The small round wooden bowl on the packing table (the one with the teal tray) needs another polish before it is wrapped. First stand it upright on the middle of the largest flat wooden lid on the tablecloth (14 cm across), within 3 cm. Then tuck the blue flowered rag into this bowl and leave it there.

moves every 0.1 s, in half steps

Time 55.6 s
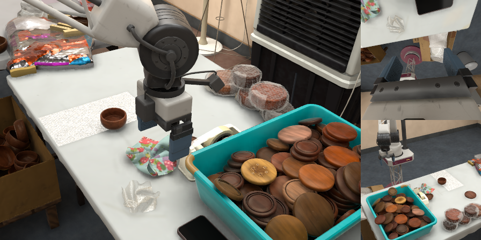C536 R498623398500600500558500418094e363498372

hold
R494504513
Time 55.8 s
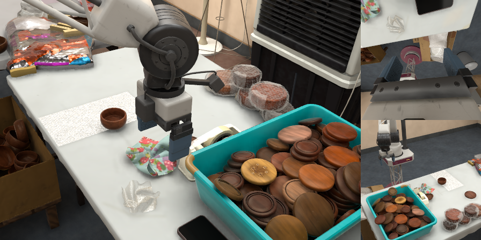C536 R498623398500600500558500418094e363498372

R488514535
R478526560
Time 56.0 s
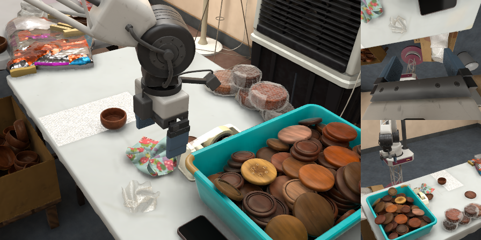C536 R496625403500600500558500418094e363498373

R470536583
R464542594
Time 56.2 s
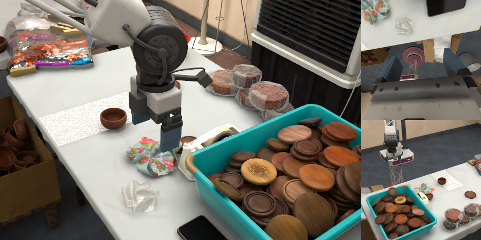C536 R494628410500600500558500418094e363499376

R462544598
R464544598
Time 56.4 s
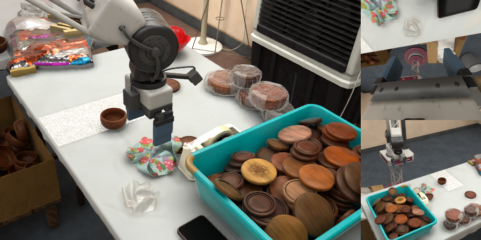C536 R489634423500600500558500418094e363500380

R463542600
R463542600
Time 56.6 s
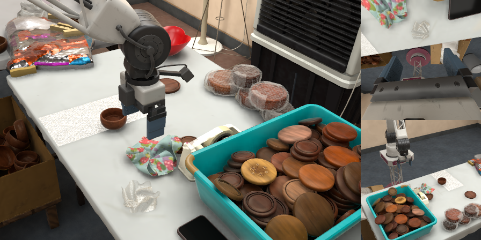C536 R486637431500600500558500418094e364501385

R464544598
R464544596
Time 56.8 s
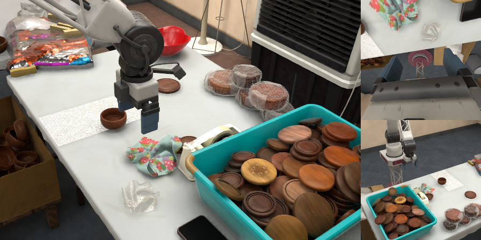C536 R482642441500600500558500418094e364503390

R464544598
R464542598
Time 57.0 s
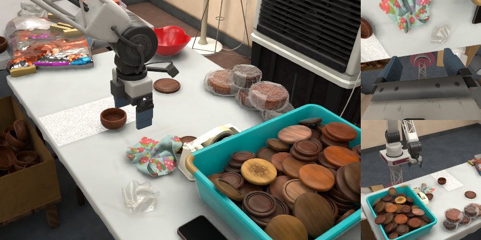C536 R477648455500600500558500418094e365505395

R464542598
R464544598
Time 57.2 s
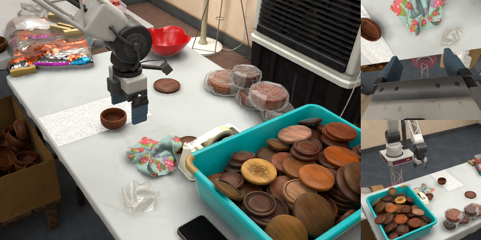C536 R474652465500600500558500418094e366507400

R464546598
R464544598
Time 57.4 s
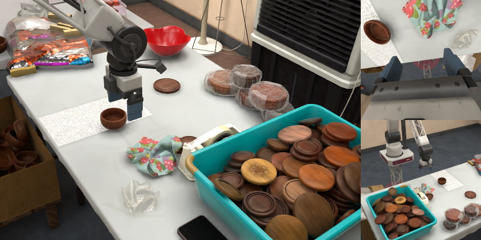C536 R470657476500600500558500418094e367509406

R464542598
R464542598
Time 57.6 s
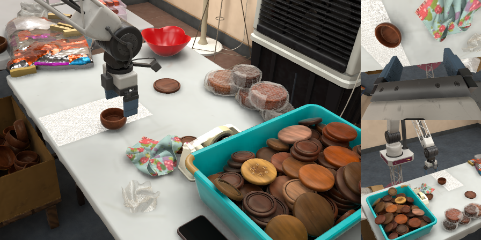C536 R466661486500600500558500418094e368512412

R464542598
R464550594
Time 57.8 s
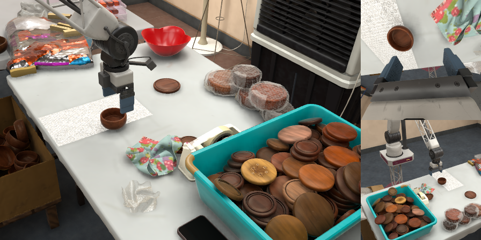C536 R463665494500600500558500418094e369516419

R467558587
R475560567
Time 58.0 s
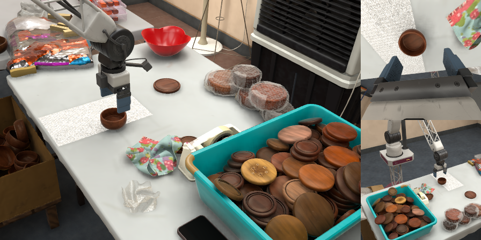C536 R459673506500600500558500418094e370520425

R484550544
R491534521
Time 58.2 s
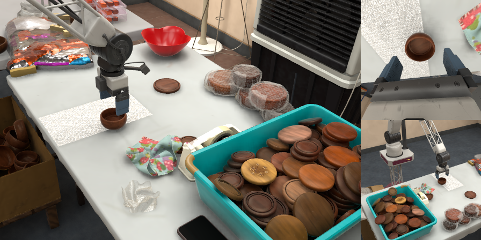C536 R458677509500600500558500418094e372523430

R497514508
hold
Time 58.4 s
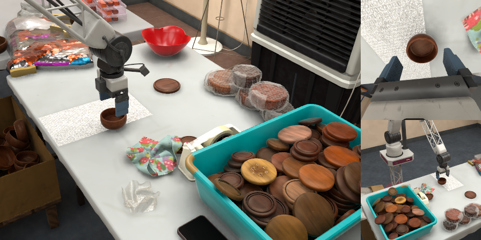C536 R457679510500600500558500418094e372524431

hold
R500500500
R500500500
R500502500
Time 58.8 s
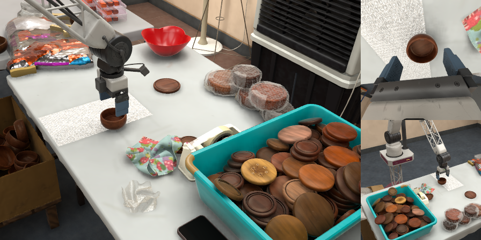C536 R457679510500600500558500418094e372524431

R499514496
R499528494
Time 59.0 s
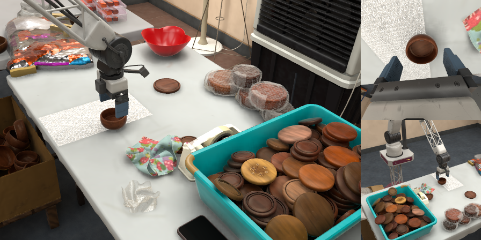C536 R457681510500600500558500418094e372524431

R499538494
R498540498
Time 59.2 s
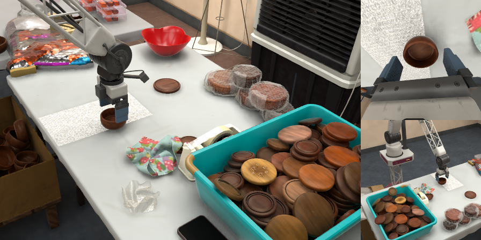C536 R457685509500600500558500418094e374526432

R498536500
R500526500
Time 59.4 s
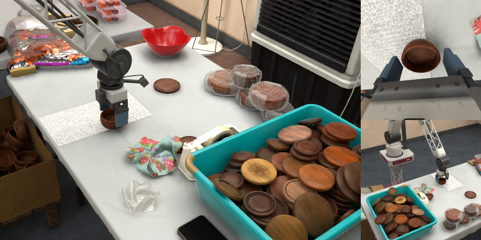C536 R457688509500600500558500418094e375528433

R500514500
R500506500
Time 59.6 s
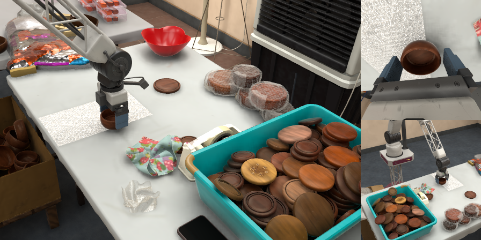C536 R457689509500600500558500418094e376529434

R500502500500500500476
hold
hold
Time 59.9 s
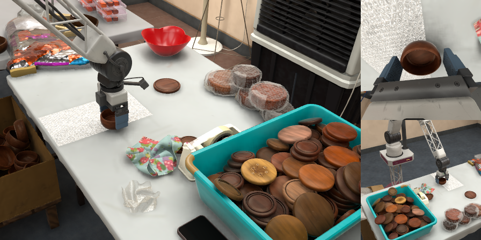C536 R457690509500600500558500418094e376529434

hold
hold
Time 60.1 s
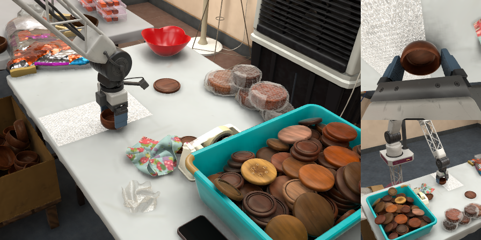C536 R457690509500600500558500418080e376529434

hold
hold
R500486500
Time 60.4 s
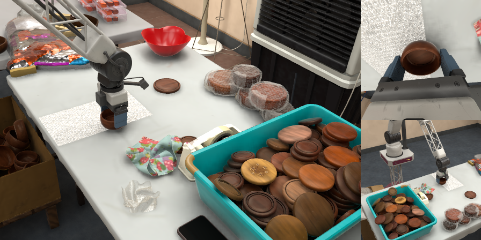C536 R457690509500600500558500418080e376529434

R500466500
R500454500
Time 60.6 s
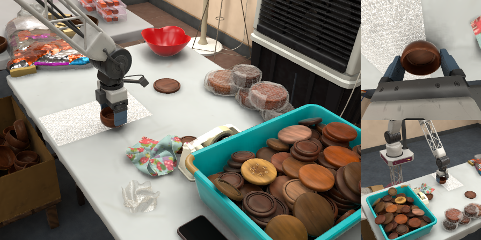C536 R457686509500600500558500418080e375527433

R500454500
R500464500
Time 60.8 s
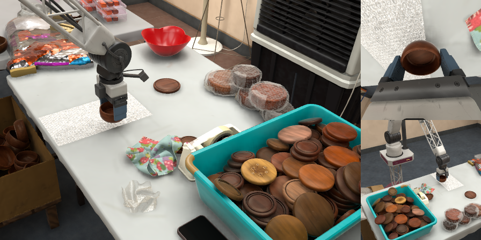C536 R457682509500600500558500418080e373525431

hold
R500498500
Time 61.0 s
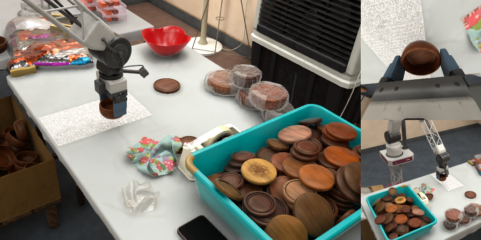C536 R457679509500600500558500418080e372524430

hold
hold
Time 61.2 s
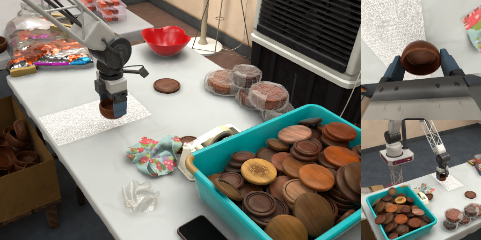C536 R457680509500600500558500418080e372524430

R508500513
R520498531
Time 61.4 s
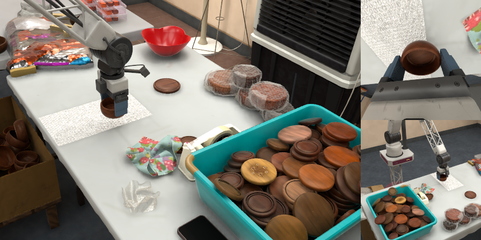C536 R458680511500600500558500418080e373525431

R534498555
R547498574
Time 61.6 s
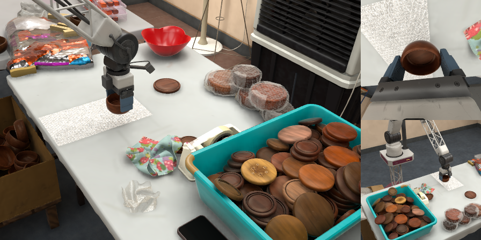C536 R462679517500600500558500418080e375527434

R554500585
R557498590
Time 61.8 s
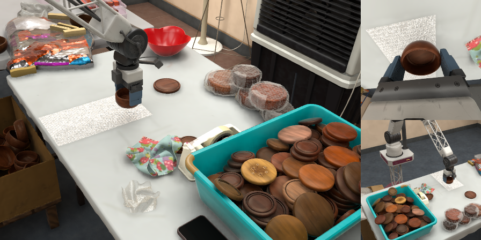C536 R469679527500600500558500418080e378532439

R557496592
R557498592
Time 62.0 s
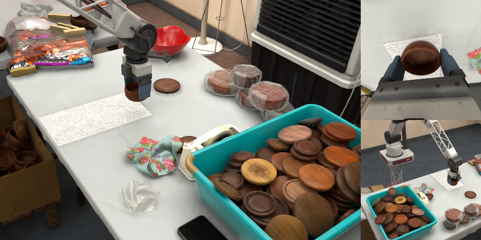C536 R475679536500600500558500418080e382538445

R559496592
R559500592
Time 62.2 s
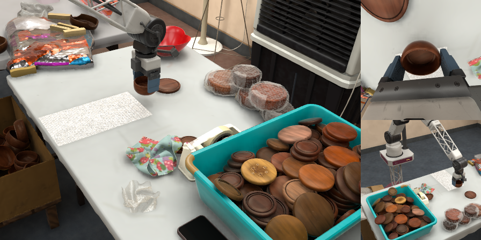C536 R481678546500600500558500418080e386545450

R559498592
R557498590
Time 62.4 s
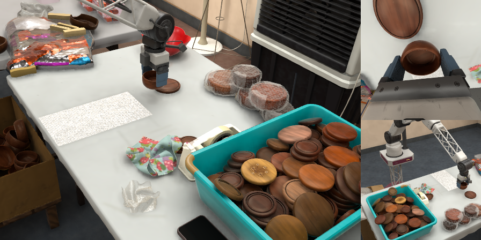C536 R488678556500600500558500418080e390553456

R556502588
R552514583
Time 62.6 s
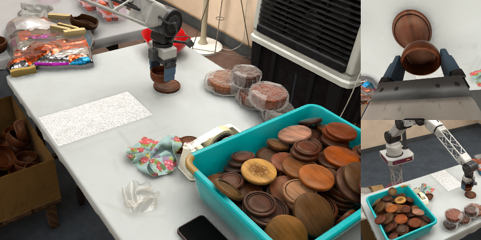C536 R493679565500600500558500418080e394562461

R537530559
R517542528
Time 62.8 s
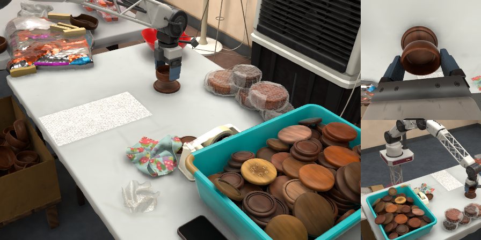C536 R497682570500600500558500418080e397570466

R503542506
R500530500
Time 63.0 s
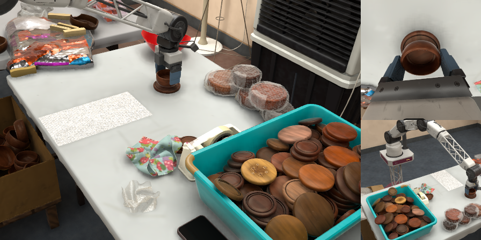C536 R497686571500600500558500418080e398573467

R500518498
hold
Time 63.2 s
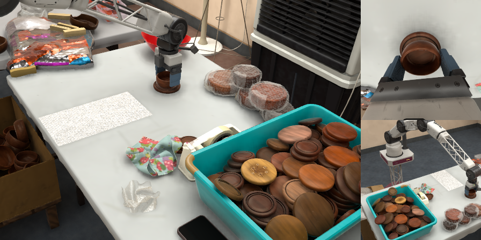C536 R497688571500600500558500418080e398574467

hold
R500502500500500500514
hold
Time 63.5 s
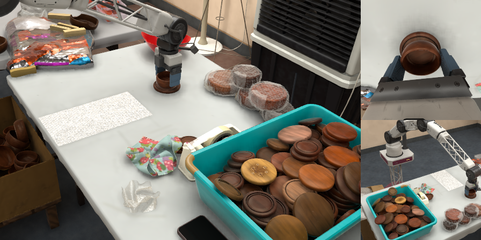C536 R497688571500600500558500418080e398574467

hold
R500502500
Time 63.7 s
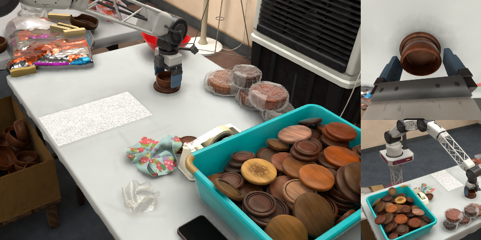C536 R497688571500600500558500418094e398574467

hold
hold
R500496500
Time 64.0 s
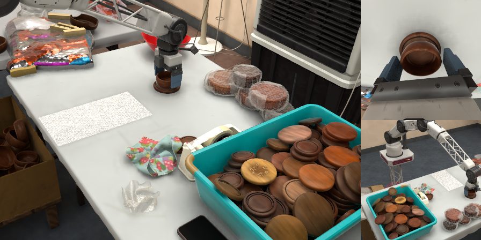C536 R497688571500600500558500418094e398574467

R500476500
R500452498
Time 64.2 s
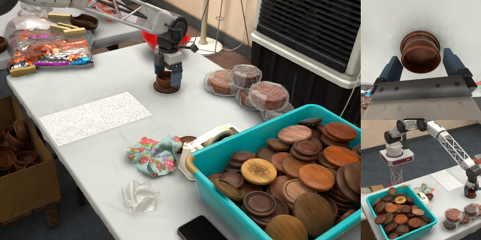C536 R497685571500600500558500418094e398573467

R499426490
R499414476
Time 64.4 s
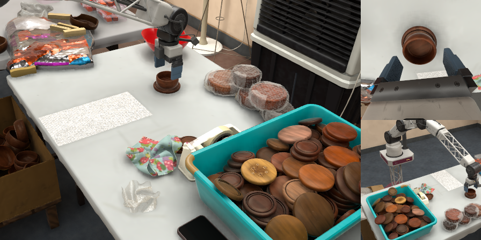C536 R497676569500600500558500418094e397569465

R497428445
R495460415
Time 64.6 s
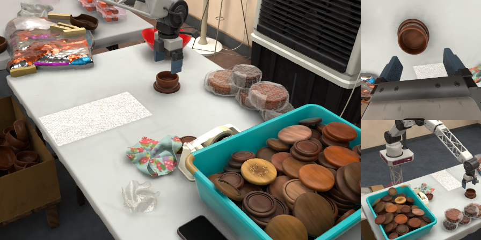C536 R497671565500600500558500418094e395562461

R493484398
R493494392
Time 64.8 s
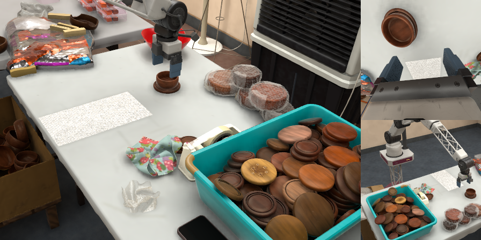C536 R496668551500600500558500418094e393554454

R493500392
R493498392
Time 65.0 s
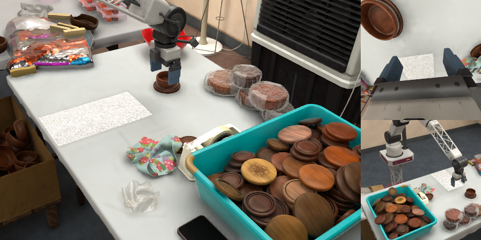C536 R495668539500600500558500418094e392548448

R493500392
R493500392
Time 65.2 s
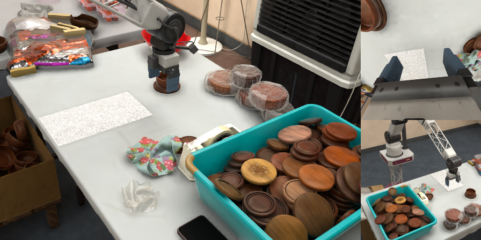C536 R494669531500600500558500418094e391542442

R495500393
R493498392
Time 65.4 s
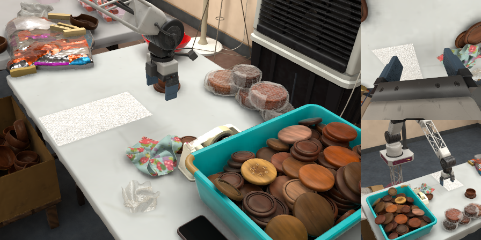C536 R493669516500600500558500418094e389537435

R493498392e491452444
R493500392
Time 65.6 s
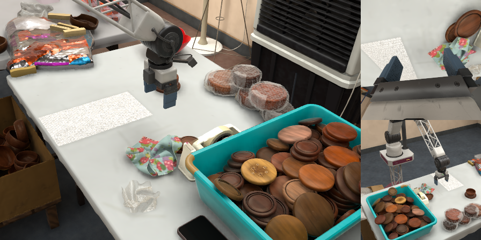C536 R492668505500600500558500418094e388532429

R493500392
R493500394
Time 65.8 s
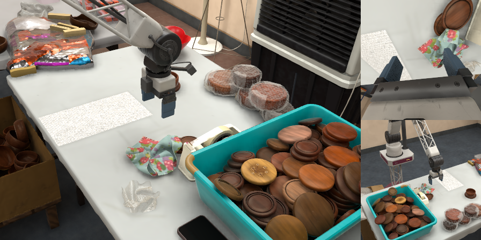C536 R491668493500600500558500418094e387528423

R495506397
R496516403
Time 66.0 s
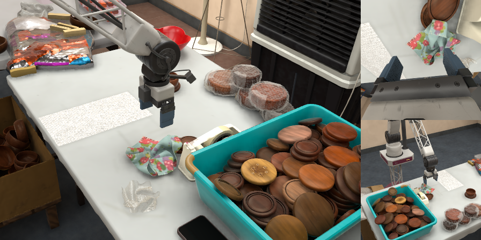C536 R491670482500600500558500418094e386524417

R495524427
R498524453
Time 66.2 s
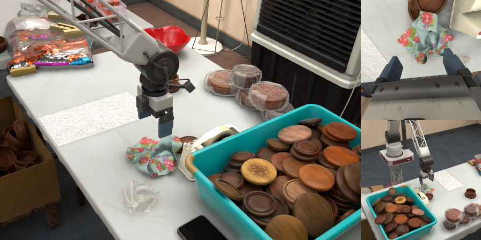C536 R490672476500600500558500418094e386523414

R497518479
R499506494
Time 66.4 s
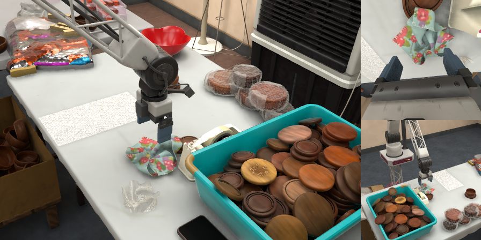C536 R490674474500600500558500418094e386523413

hold
hold
R502516496
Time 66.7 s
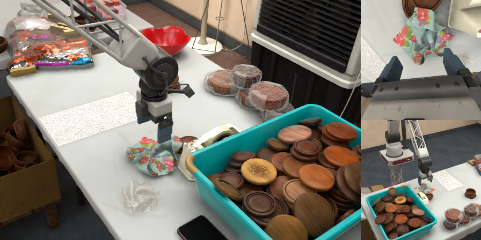C536 R490674474500600500558500418094e386523413

R505536493
R503560492
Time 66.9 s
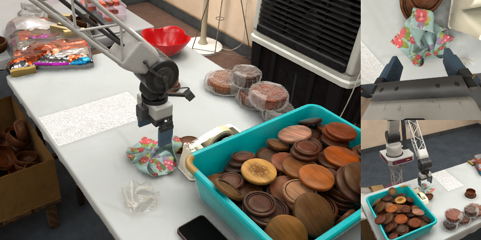C536 R490677473500600500558500418094e388525413

R503570494
R502564498
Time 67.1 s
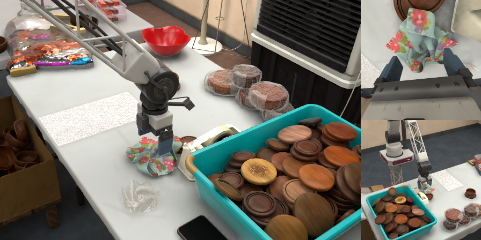C536 R490683472500600500558500418094e391529415

R502550500
R500540500
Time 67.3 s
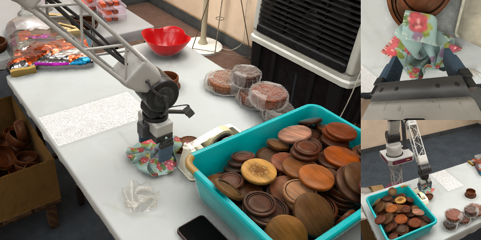C536 R491690472500600500558500418094e394531416

R498532500
R500516500
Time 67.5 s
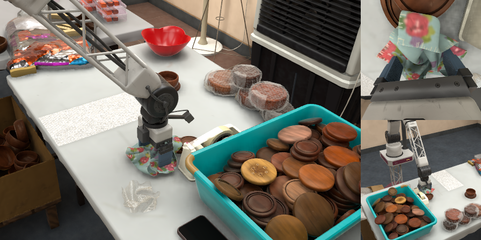C536 R491694472500600500558500418094e395533417

hold
hold
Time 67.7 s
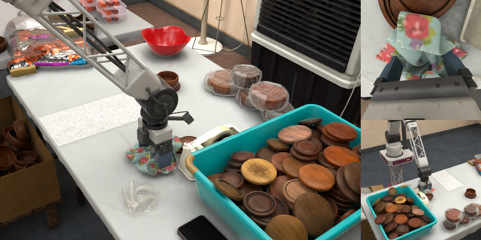C536 R491695472500600500558500418094e395534417

R500502500500500500490
R500500500500500500490
R500500500500500500490
hold
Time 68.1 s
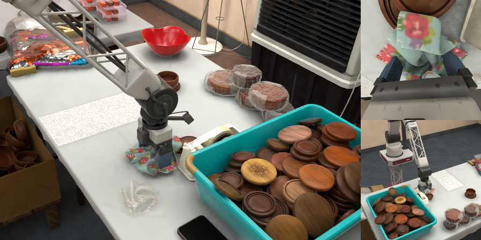C536 R491694472500600500558500418094e395534417

hold
R500500502500500500490
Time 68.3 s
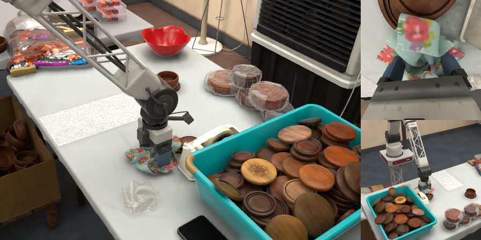C536 R491694472500600500558500418084e395534417

R500500502500500500490
R500500500500500500490
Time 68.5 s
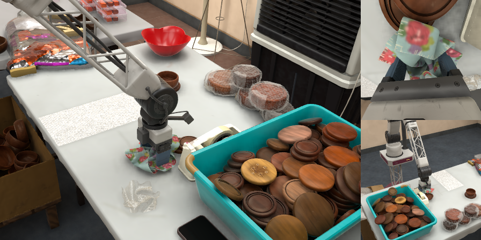C536 R491694472500600500558499418074e395534417

R500502498500500500490
R500502500500500500490
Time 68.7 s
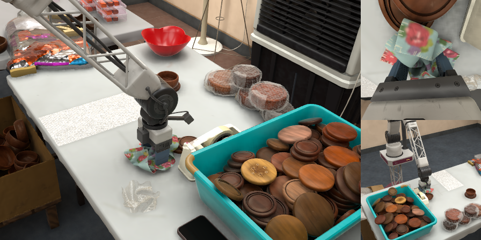C536 R491694472500600499558499418064e395534417

R500500500502500502490
R500500500502500502490
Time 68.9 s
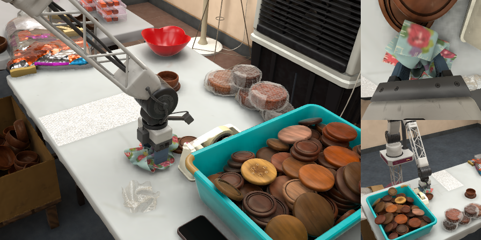C536 R491694472500600500558500418054e395534417

R500500500500500500490
R500502502500500500490
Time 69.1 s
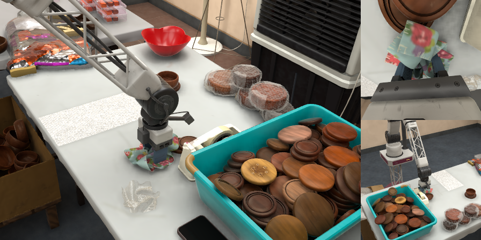C536 R491694472500600500558500418044e395534417

R500502500500500500490
R500500500500500500490
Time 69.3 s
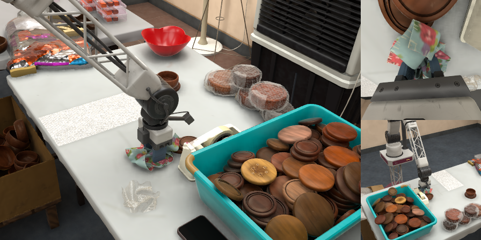C536 R491694472500600500558500418034e395534417

R500500500500500500490
R500502500500500500490
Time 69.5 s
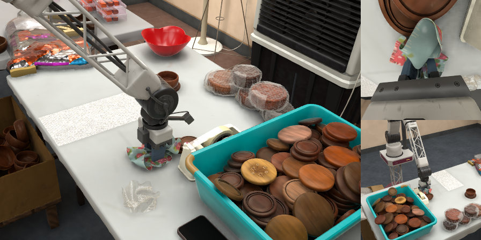C536 R491694472500600500558500418024e395534417

R500502500500500500490
R500500500500500500492
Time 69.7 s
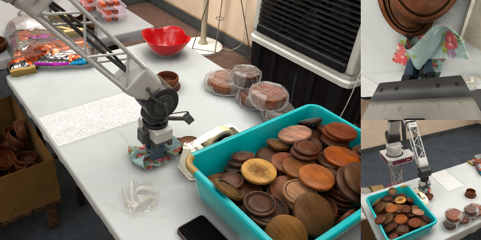C536 R491694472500600500558500418015e395534417

R498502500500500500493
hold
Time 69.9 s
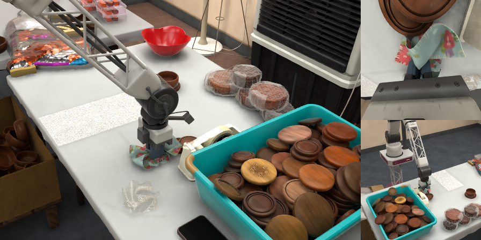C536 R491694472500600500558500418008e395534417

R500502500
hold
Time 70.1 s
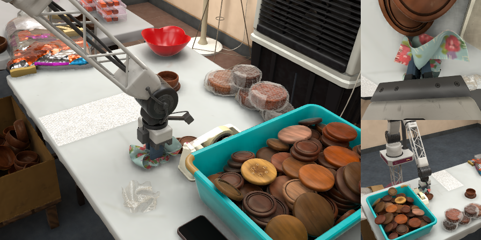C536 R491694472500600500558500418008e395534417

hold
R500502500500500500504
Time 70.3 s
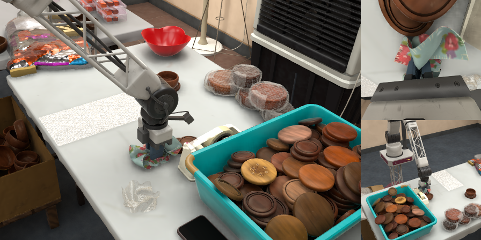C536 R491694472500600500558500418008e395534417

hold
R500502500500500500497
hold
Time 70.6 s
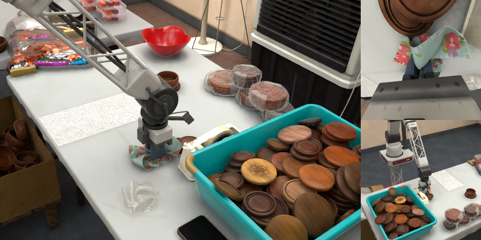C536 R491694472500600500558500418012e395534417

R500502500500500500497
R500498500500500500505
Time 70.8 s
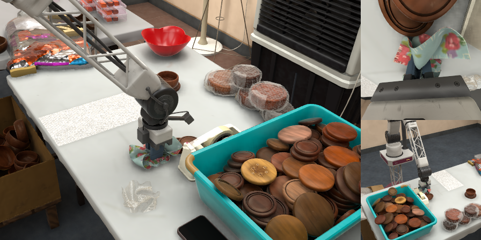C536 R491694472500600500558500418010e395534417

R500478500500500500509
R500454500500500500490
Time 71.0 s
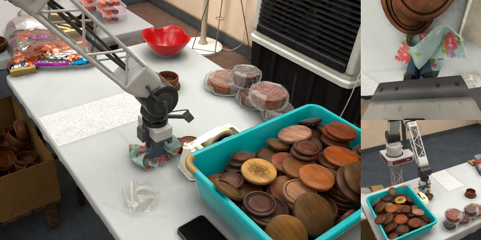C536 R491691472500600500558500418009e394533417

R500424502500500500495
R500406504500500500495
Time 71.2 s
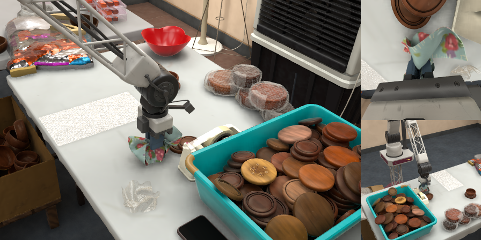C536 R491683473500600500558500418009e391529415

R501400520500500500497
R503406541
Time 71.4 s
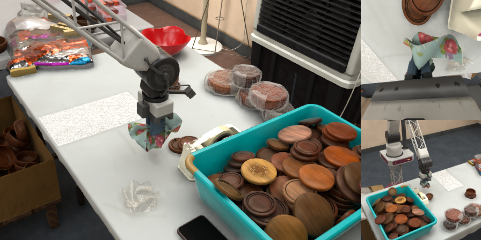C536 R491672475500600500558500418007e387524413

R504430567500500500503
R505456589
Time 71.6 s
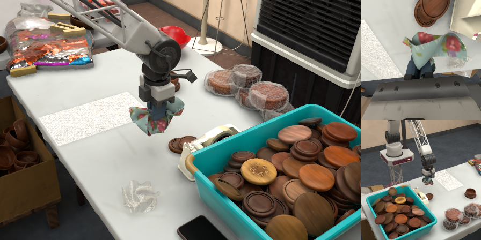C536 R491666481500600500558500418009e385523415

R503480603
R505492605
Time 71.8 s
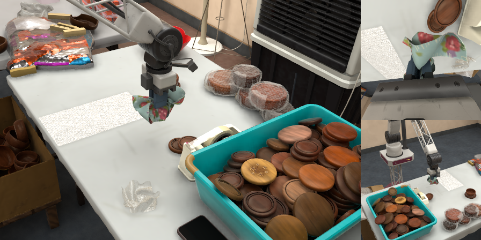C536 R492663494500600500558500418009e385525420

R505500607
R507502608
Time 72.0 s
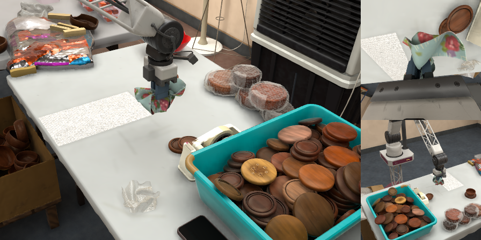C536 R492663503500600499558499418009e386528426

R506500610
R505500609
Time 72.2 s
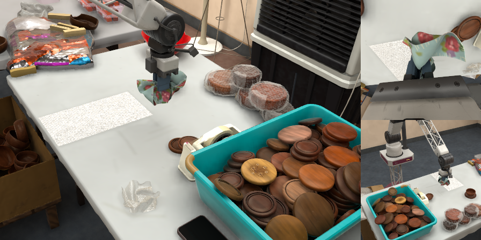C536 R493663515500600499558499418009e388533432

R505500607
R505500607
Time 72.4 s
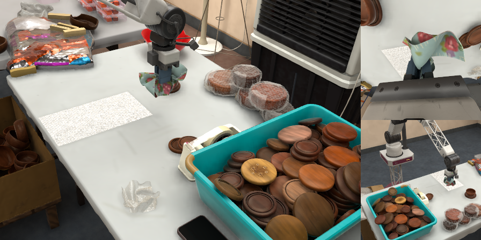C536 R494663529500600499558499418009e389538438

R507500608502500500500
R505502607
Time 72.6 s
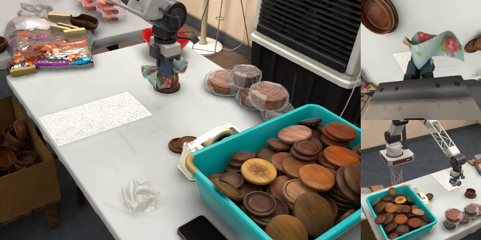C536 R495663541500600500558500418009e391543445

R507500608
R505500607
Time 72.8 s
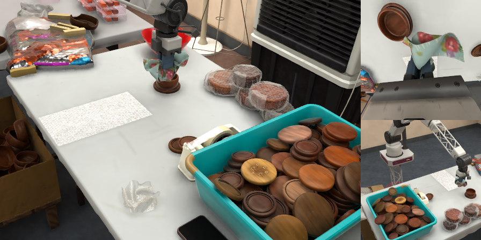C536 R495663549500600500558500418009e392549451

R505502603
R504502597
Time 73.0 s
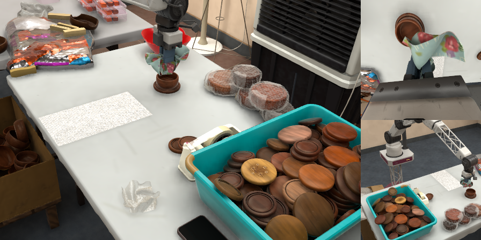C536 R496663563500600500558500418009e393556457

R503516569
R503524539
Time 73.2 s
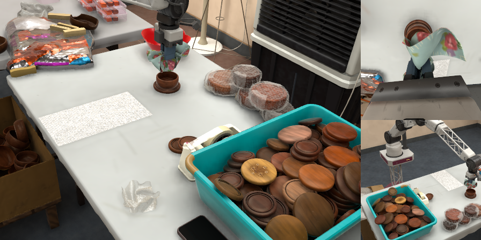C536 R497665569500600500558500418009e395562462

R502520516
hold
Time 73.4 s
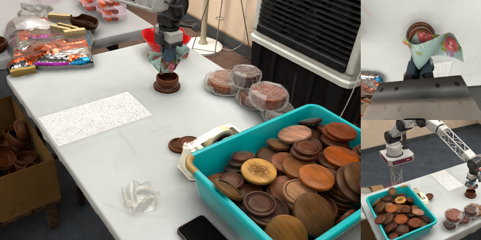C536 R497667571500600500558500418009e395565464

hold
R500500498
hold
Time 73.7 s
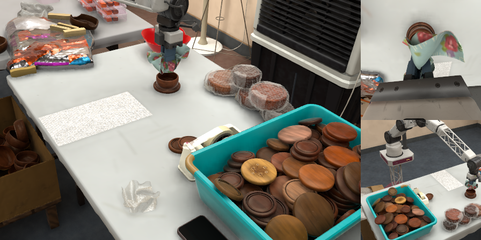C536 R497667571500600500558500418009e395565464

hold
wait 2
R500520500
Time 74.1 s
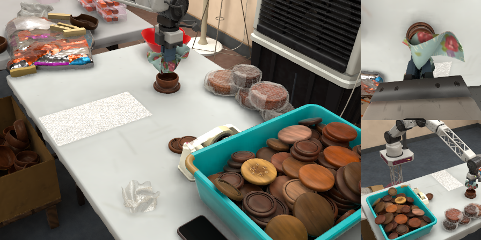C536 R497667571500600500558500418009e395565464

R500542500
R500560498
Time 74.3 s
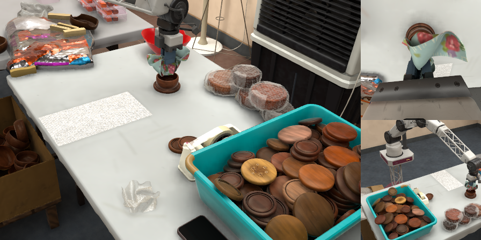C536 R497671571500600500558500418009e396566465

R502558500
R500552500
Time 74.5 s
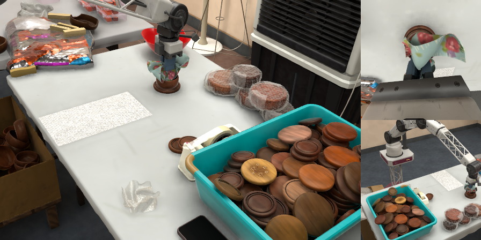C536 R497678571500600500558500418009e397569465

R500540500
R500532500
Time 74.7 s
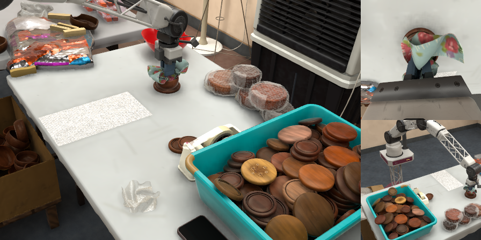C536 R497682571500600500558500418009e397571466

R500534500
R500532500
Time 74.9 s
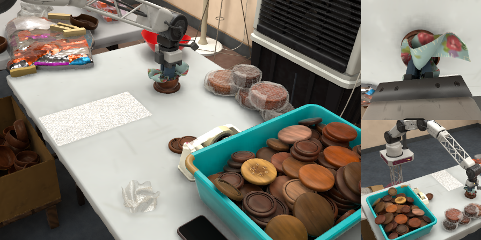C536 R497686571500600500558500418009e398573467

R500530500
R500518500
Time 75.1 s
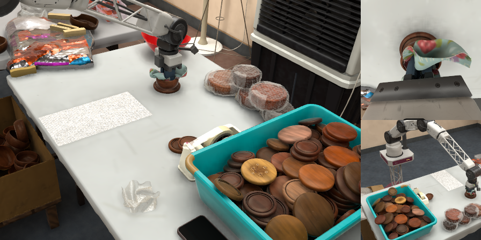C536 R497689571500600500558500418009e398575467

R500508500500500500512
R500498500
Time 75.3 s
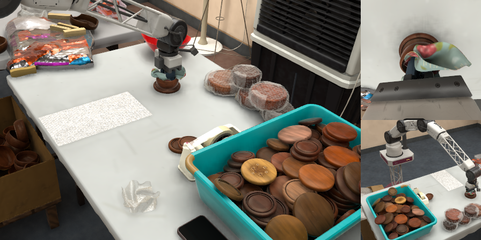C536 R497689571500600500558500418009e399575467

hold
R500496500
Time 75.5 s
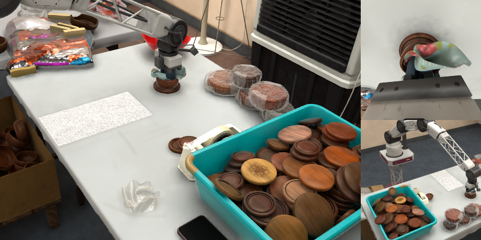C536 R497689571500600500558500418010e399575467

R500494500
R500478500
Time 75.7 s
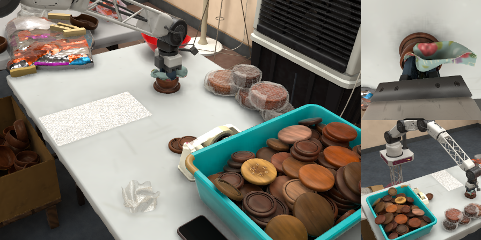C536 R497689571500600500558500418021e398574467

R500462500500498500500
R500446500500492500500
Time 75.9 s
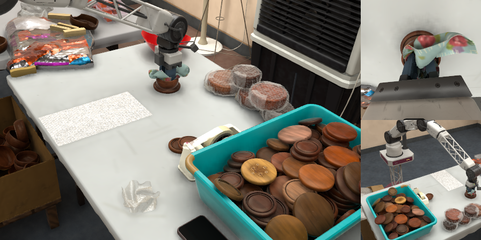C536 R497685571500600500558500419021e398573467

R500442500500484500540
R500444500500482500540
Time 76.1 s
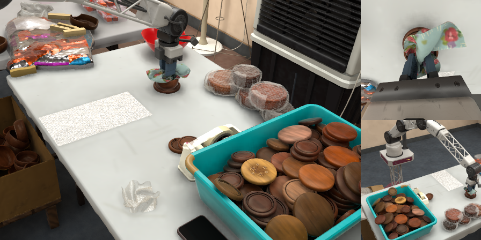C536 R497679571500600500563500422021e397570466

R500456500500478500540
R500476500500452500540
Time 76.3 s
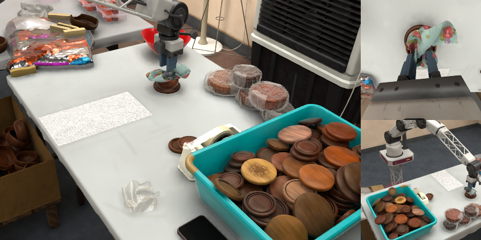C536 R497674571500600500568500427034e396567465

R500492500500426500540
R500500500500414500540
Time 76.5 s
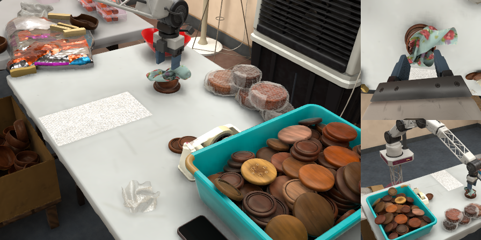C536 R497673571500600500585500448061e396567465

R500500500500412500533
R500500500500410498500
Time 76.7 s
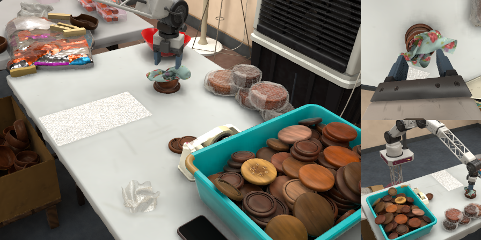C536 R497673571500600500597500478072e396567465

R500500500500416498500
R500500500500446500500
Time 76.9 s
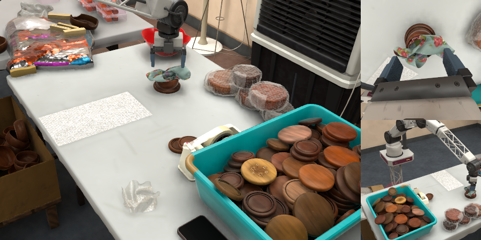C536 R497673571500600501600500502093e396567464

hold
hold
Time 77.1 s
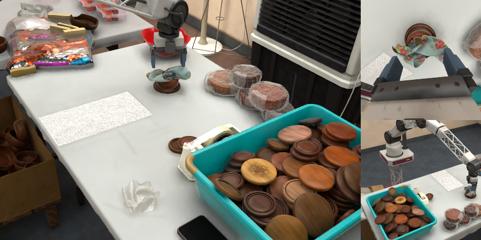C536 R497673570500600500598500518094e396567464

hold
R500520500498504500500
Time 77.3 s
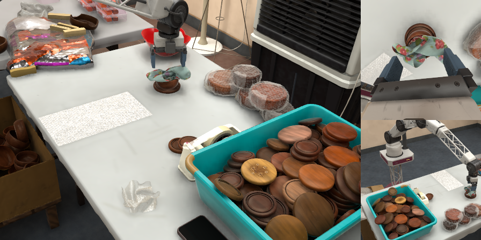C536 R497673571500600500598500518094e396567464

R502540500498508500500
R500550500
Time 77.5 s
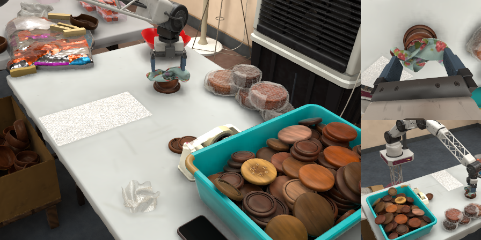C536 R497678570500600499599500515094e397569465

R500540500
R500524500
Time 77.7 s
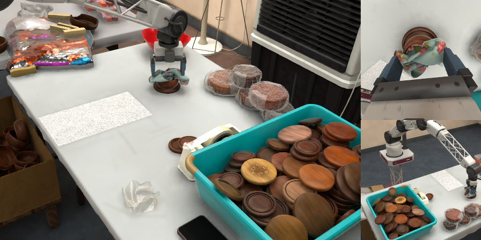C536 R497682571500600500599500515094e397571466

hold
hold
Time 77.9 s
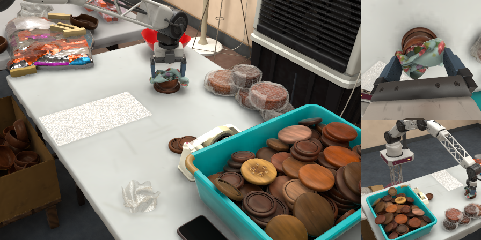C536 R497682571500600500599500515094e397572466

R500500500500500500490
R500500500500500500490
R500500500500500500490
hold
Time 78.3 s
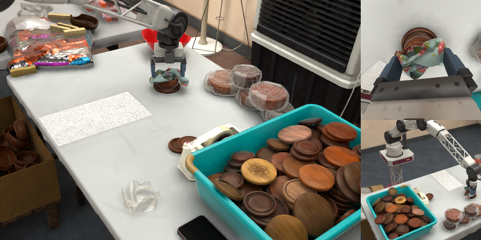C536 R497682571500600500599500515090e397572466

hold
R500500500500500500490
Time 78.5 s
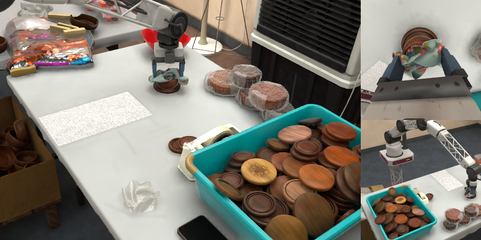C536 R497682571500600500599500515077e397572466

R500500500500500500490
R500500500500500500490
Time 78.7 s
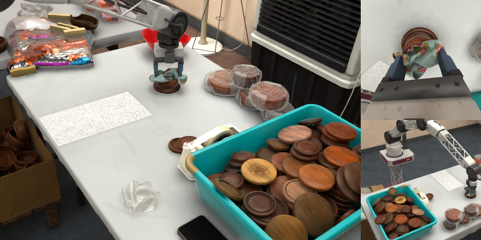C536 R497682571500600500599500515068e397572466

R500500500500500500490
R500500500500500500490
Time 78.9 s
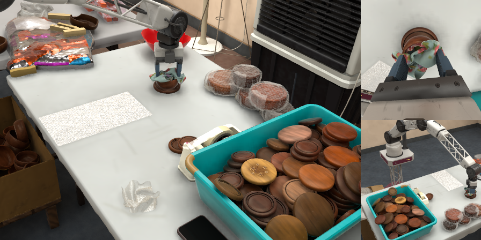C536 R497682571500600500599500515064e397572466

R500500500500500500490
R500500500500500500490
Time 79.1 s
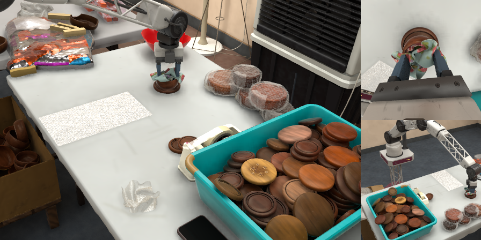C536 R497682571500600500599500515048e397572466

R500502500500500500490
R500502500500500500490
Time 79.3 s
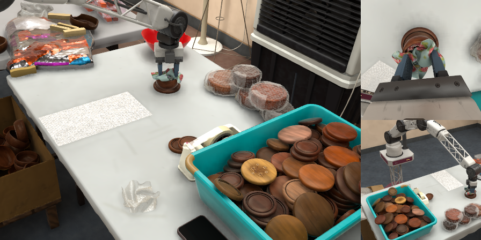C536 R497682571500600500599500515045e397572466

R498500500500500500490
R500500500500500500490
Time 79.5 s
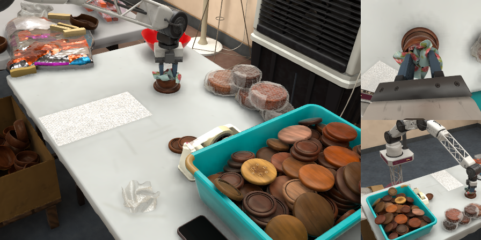C536 R497682571500600500599500515028e397572466

R500500500500500500490
R500500500500500500490
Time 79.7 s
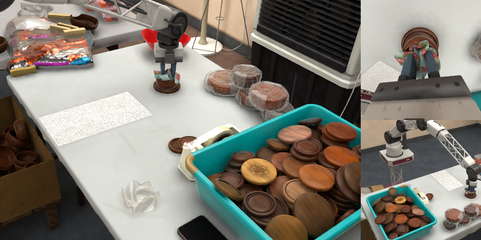C536 R497682571500600500599500515018e397572466

hold
hold
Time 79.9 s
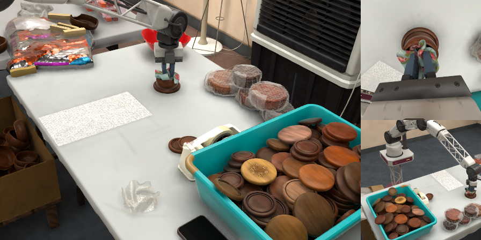C536 R497682571500600500599500515015e397572466

R500506500
R500514500
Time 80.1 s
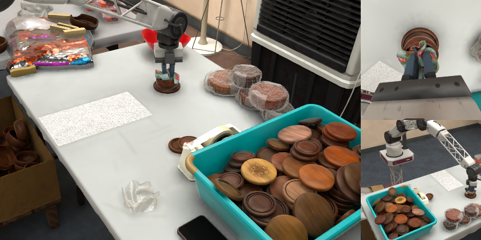C536 R497683571500600500599500515015e397572466

R500520500
R500522500
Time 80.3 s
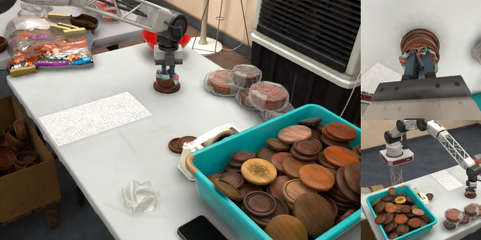C536 R497685571500600500599500515015e398573467

R500524500
R500524500
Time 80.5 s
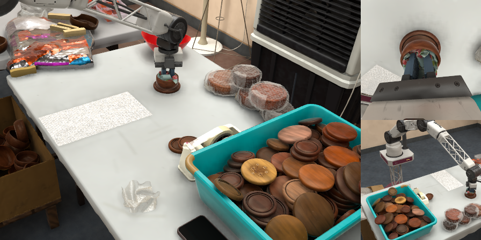C536 R497688571500600500599500515015e398574467

R500518500
hold
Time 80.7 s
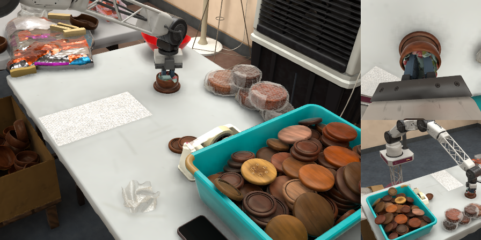C536 R497688571501600500599499515015e398575467

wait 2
R500508500500500502506
R500506500
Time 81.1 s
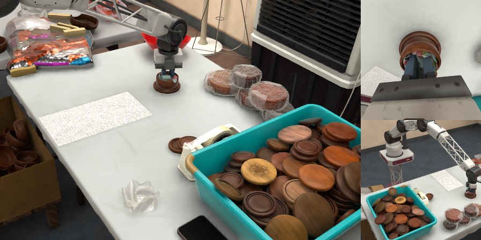C536 R497688571500600500599500515015e398575467

R500504500
R500502500
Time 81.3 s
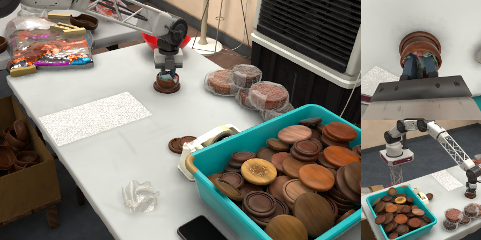C536 R497688571500600500599500515020e398575467

R500492500
R500474500
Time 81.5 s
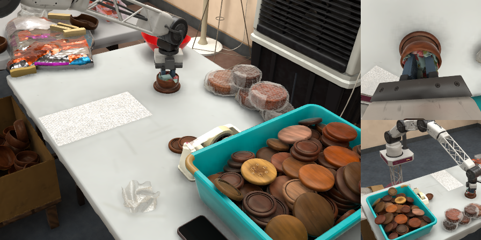C536 R497688571500600500599500515021e398575467

R500456500
R500442500
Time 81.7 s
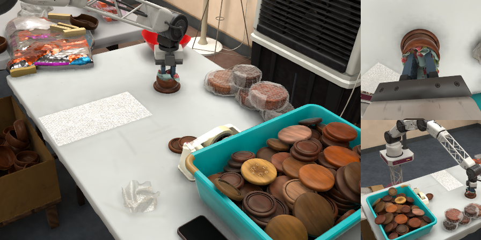C536 R497683571500600500599500515021e398572466

R500442500500500500540
R500450500500500500540
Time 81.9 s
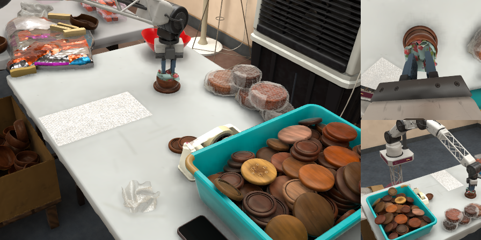C536 R497677571500600500599500515021e397569465

R500468500500500500540
R500486500500500500540
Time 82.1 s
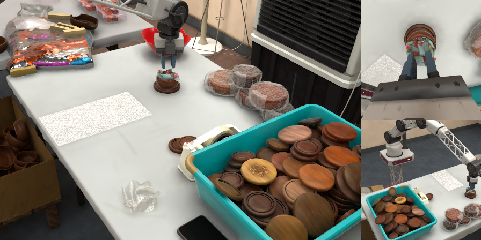C536 R497674571500600500599500515023e396568465

R500498500498500500540
R500500500498500500540
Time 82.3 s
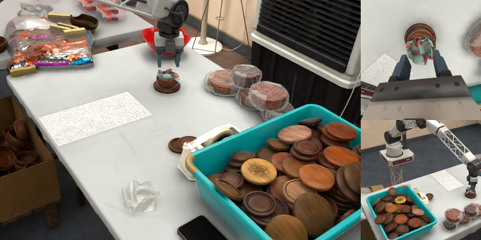C536 R497673571500600499599500514060e396568465

R500500500500500500535
R500500500
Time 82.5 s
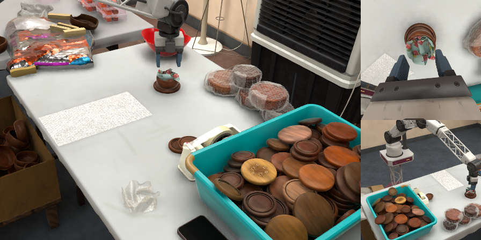C536 R497672571500600499599500514061e396568465

hold
hold
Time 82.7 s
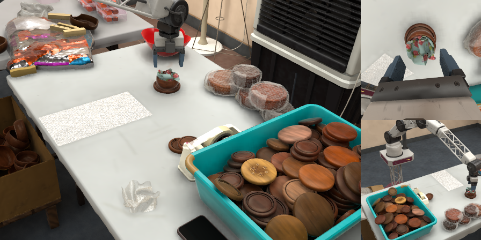C536 R497673571500600499599500514087e396568465

hold
hold
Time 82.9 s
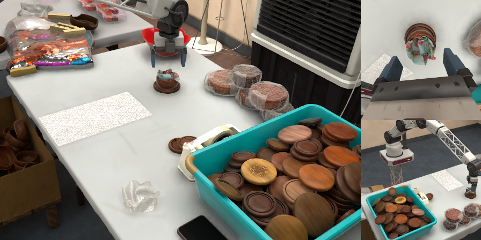C536 R497673571500600499599500514094e396568465

R500478500
R500454500
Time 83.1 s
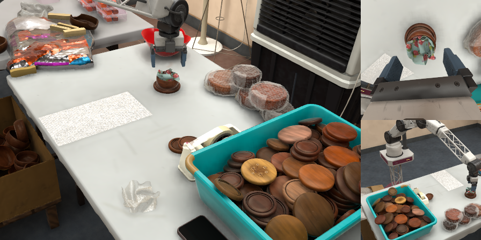C536 R497671571500600499599500514094e396567465

R500428500
R500420500
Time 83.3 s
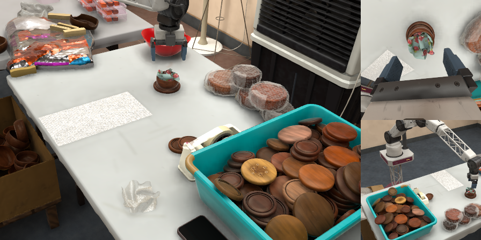C536 R497664571500600499599500514094e395564464

R500426500502500500500
R500450500
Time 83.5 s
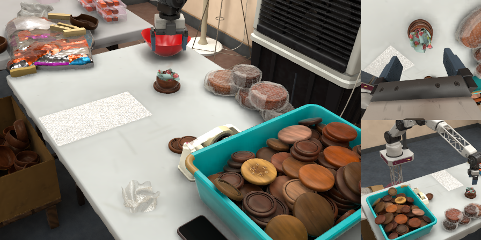C536 R497655571500600500599500514094e394561462

R500478500500500500500
R500492500
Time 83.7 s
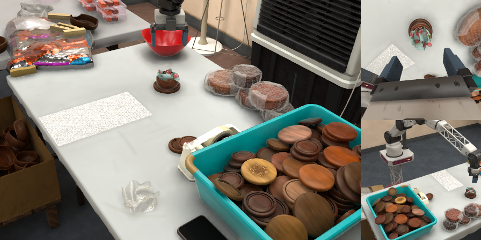C536 R497653571500600500599500515094e393560462

hold
hold
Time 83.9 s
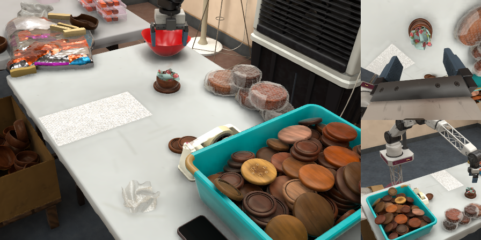C536 R497653571500600500599500514094e393560462

hold
hold
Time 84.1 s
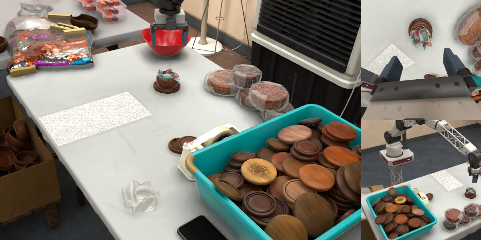C536 R497653571500600500599500514094e393560462

hold
hold
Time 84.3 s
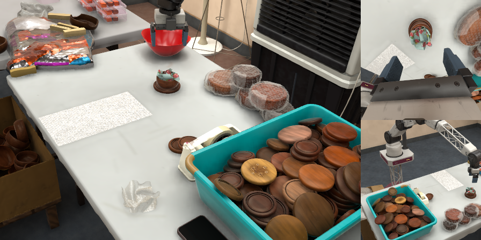C536 R497653571500600500599500514094e393560462

hold
hold
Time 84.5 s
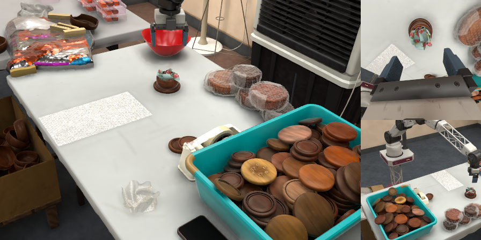C536 R497653571500600500599500514094e393560462

done
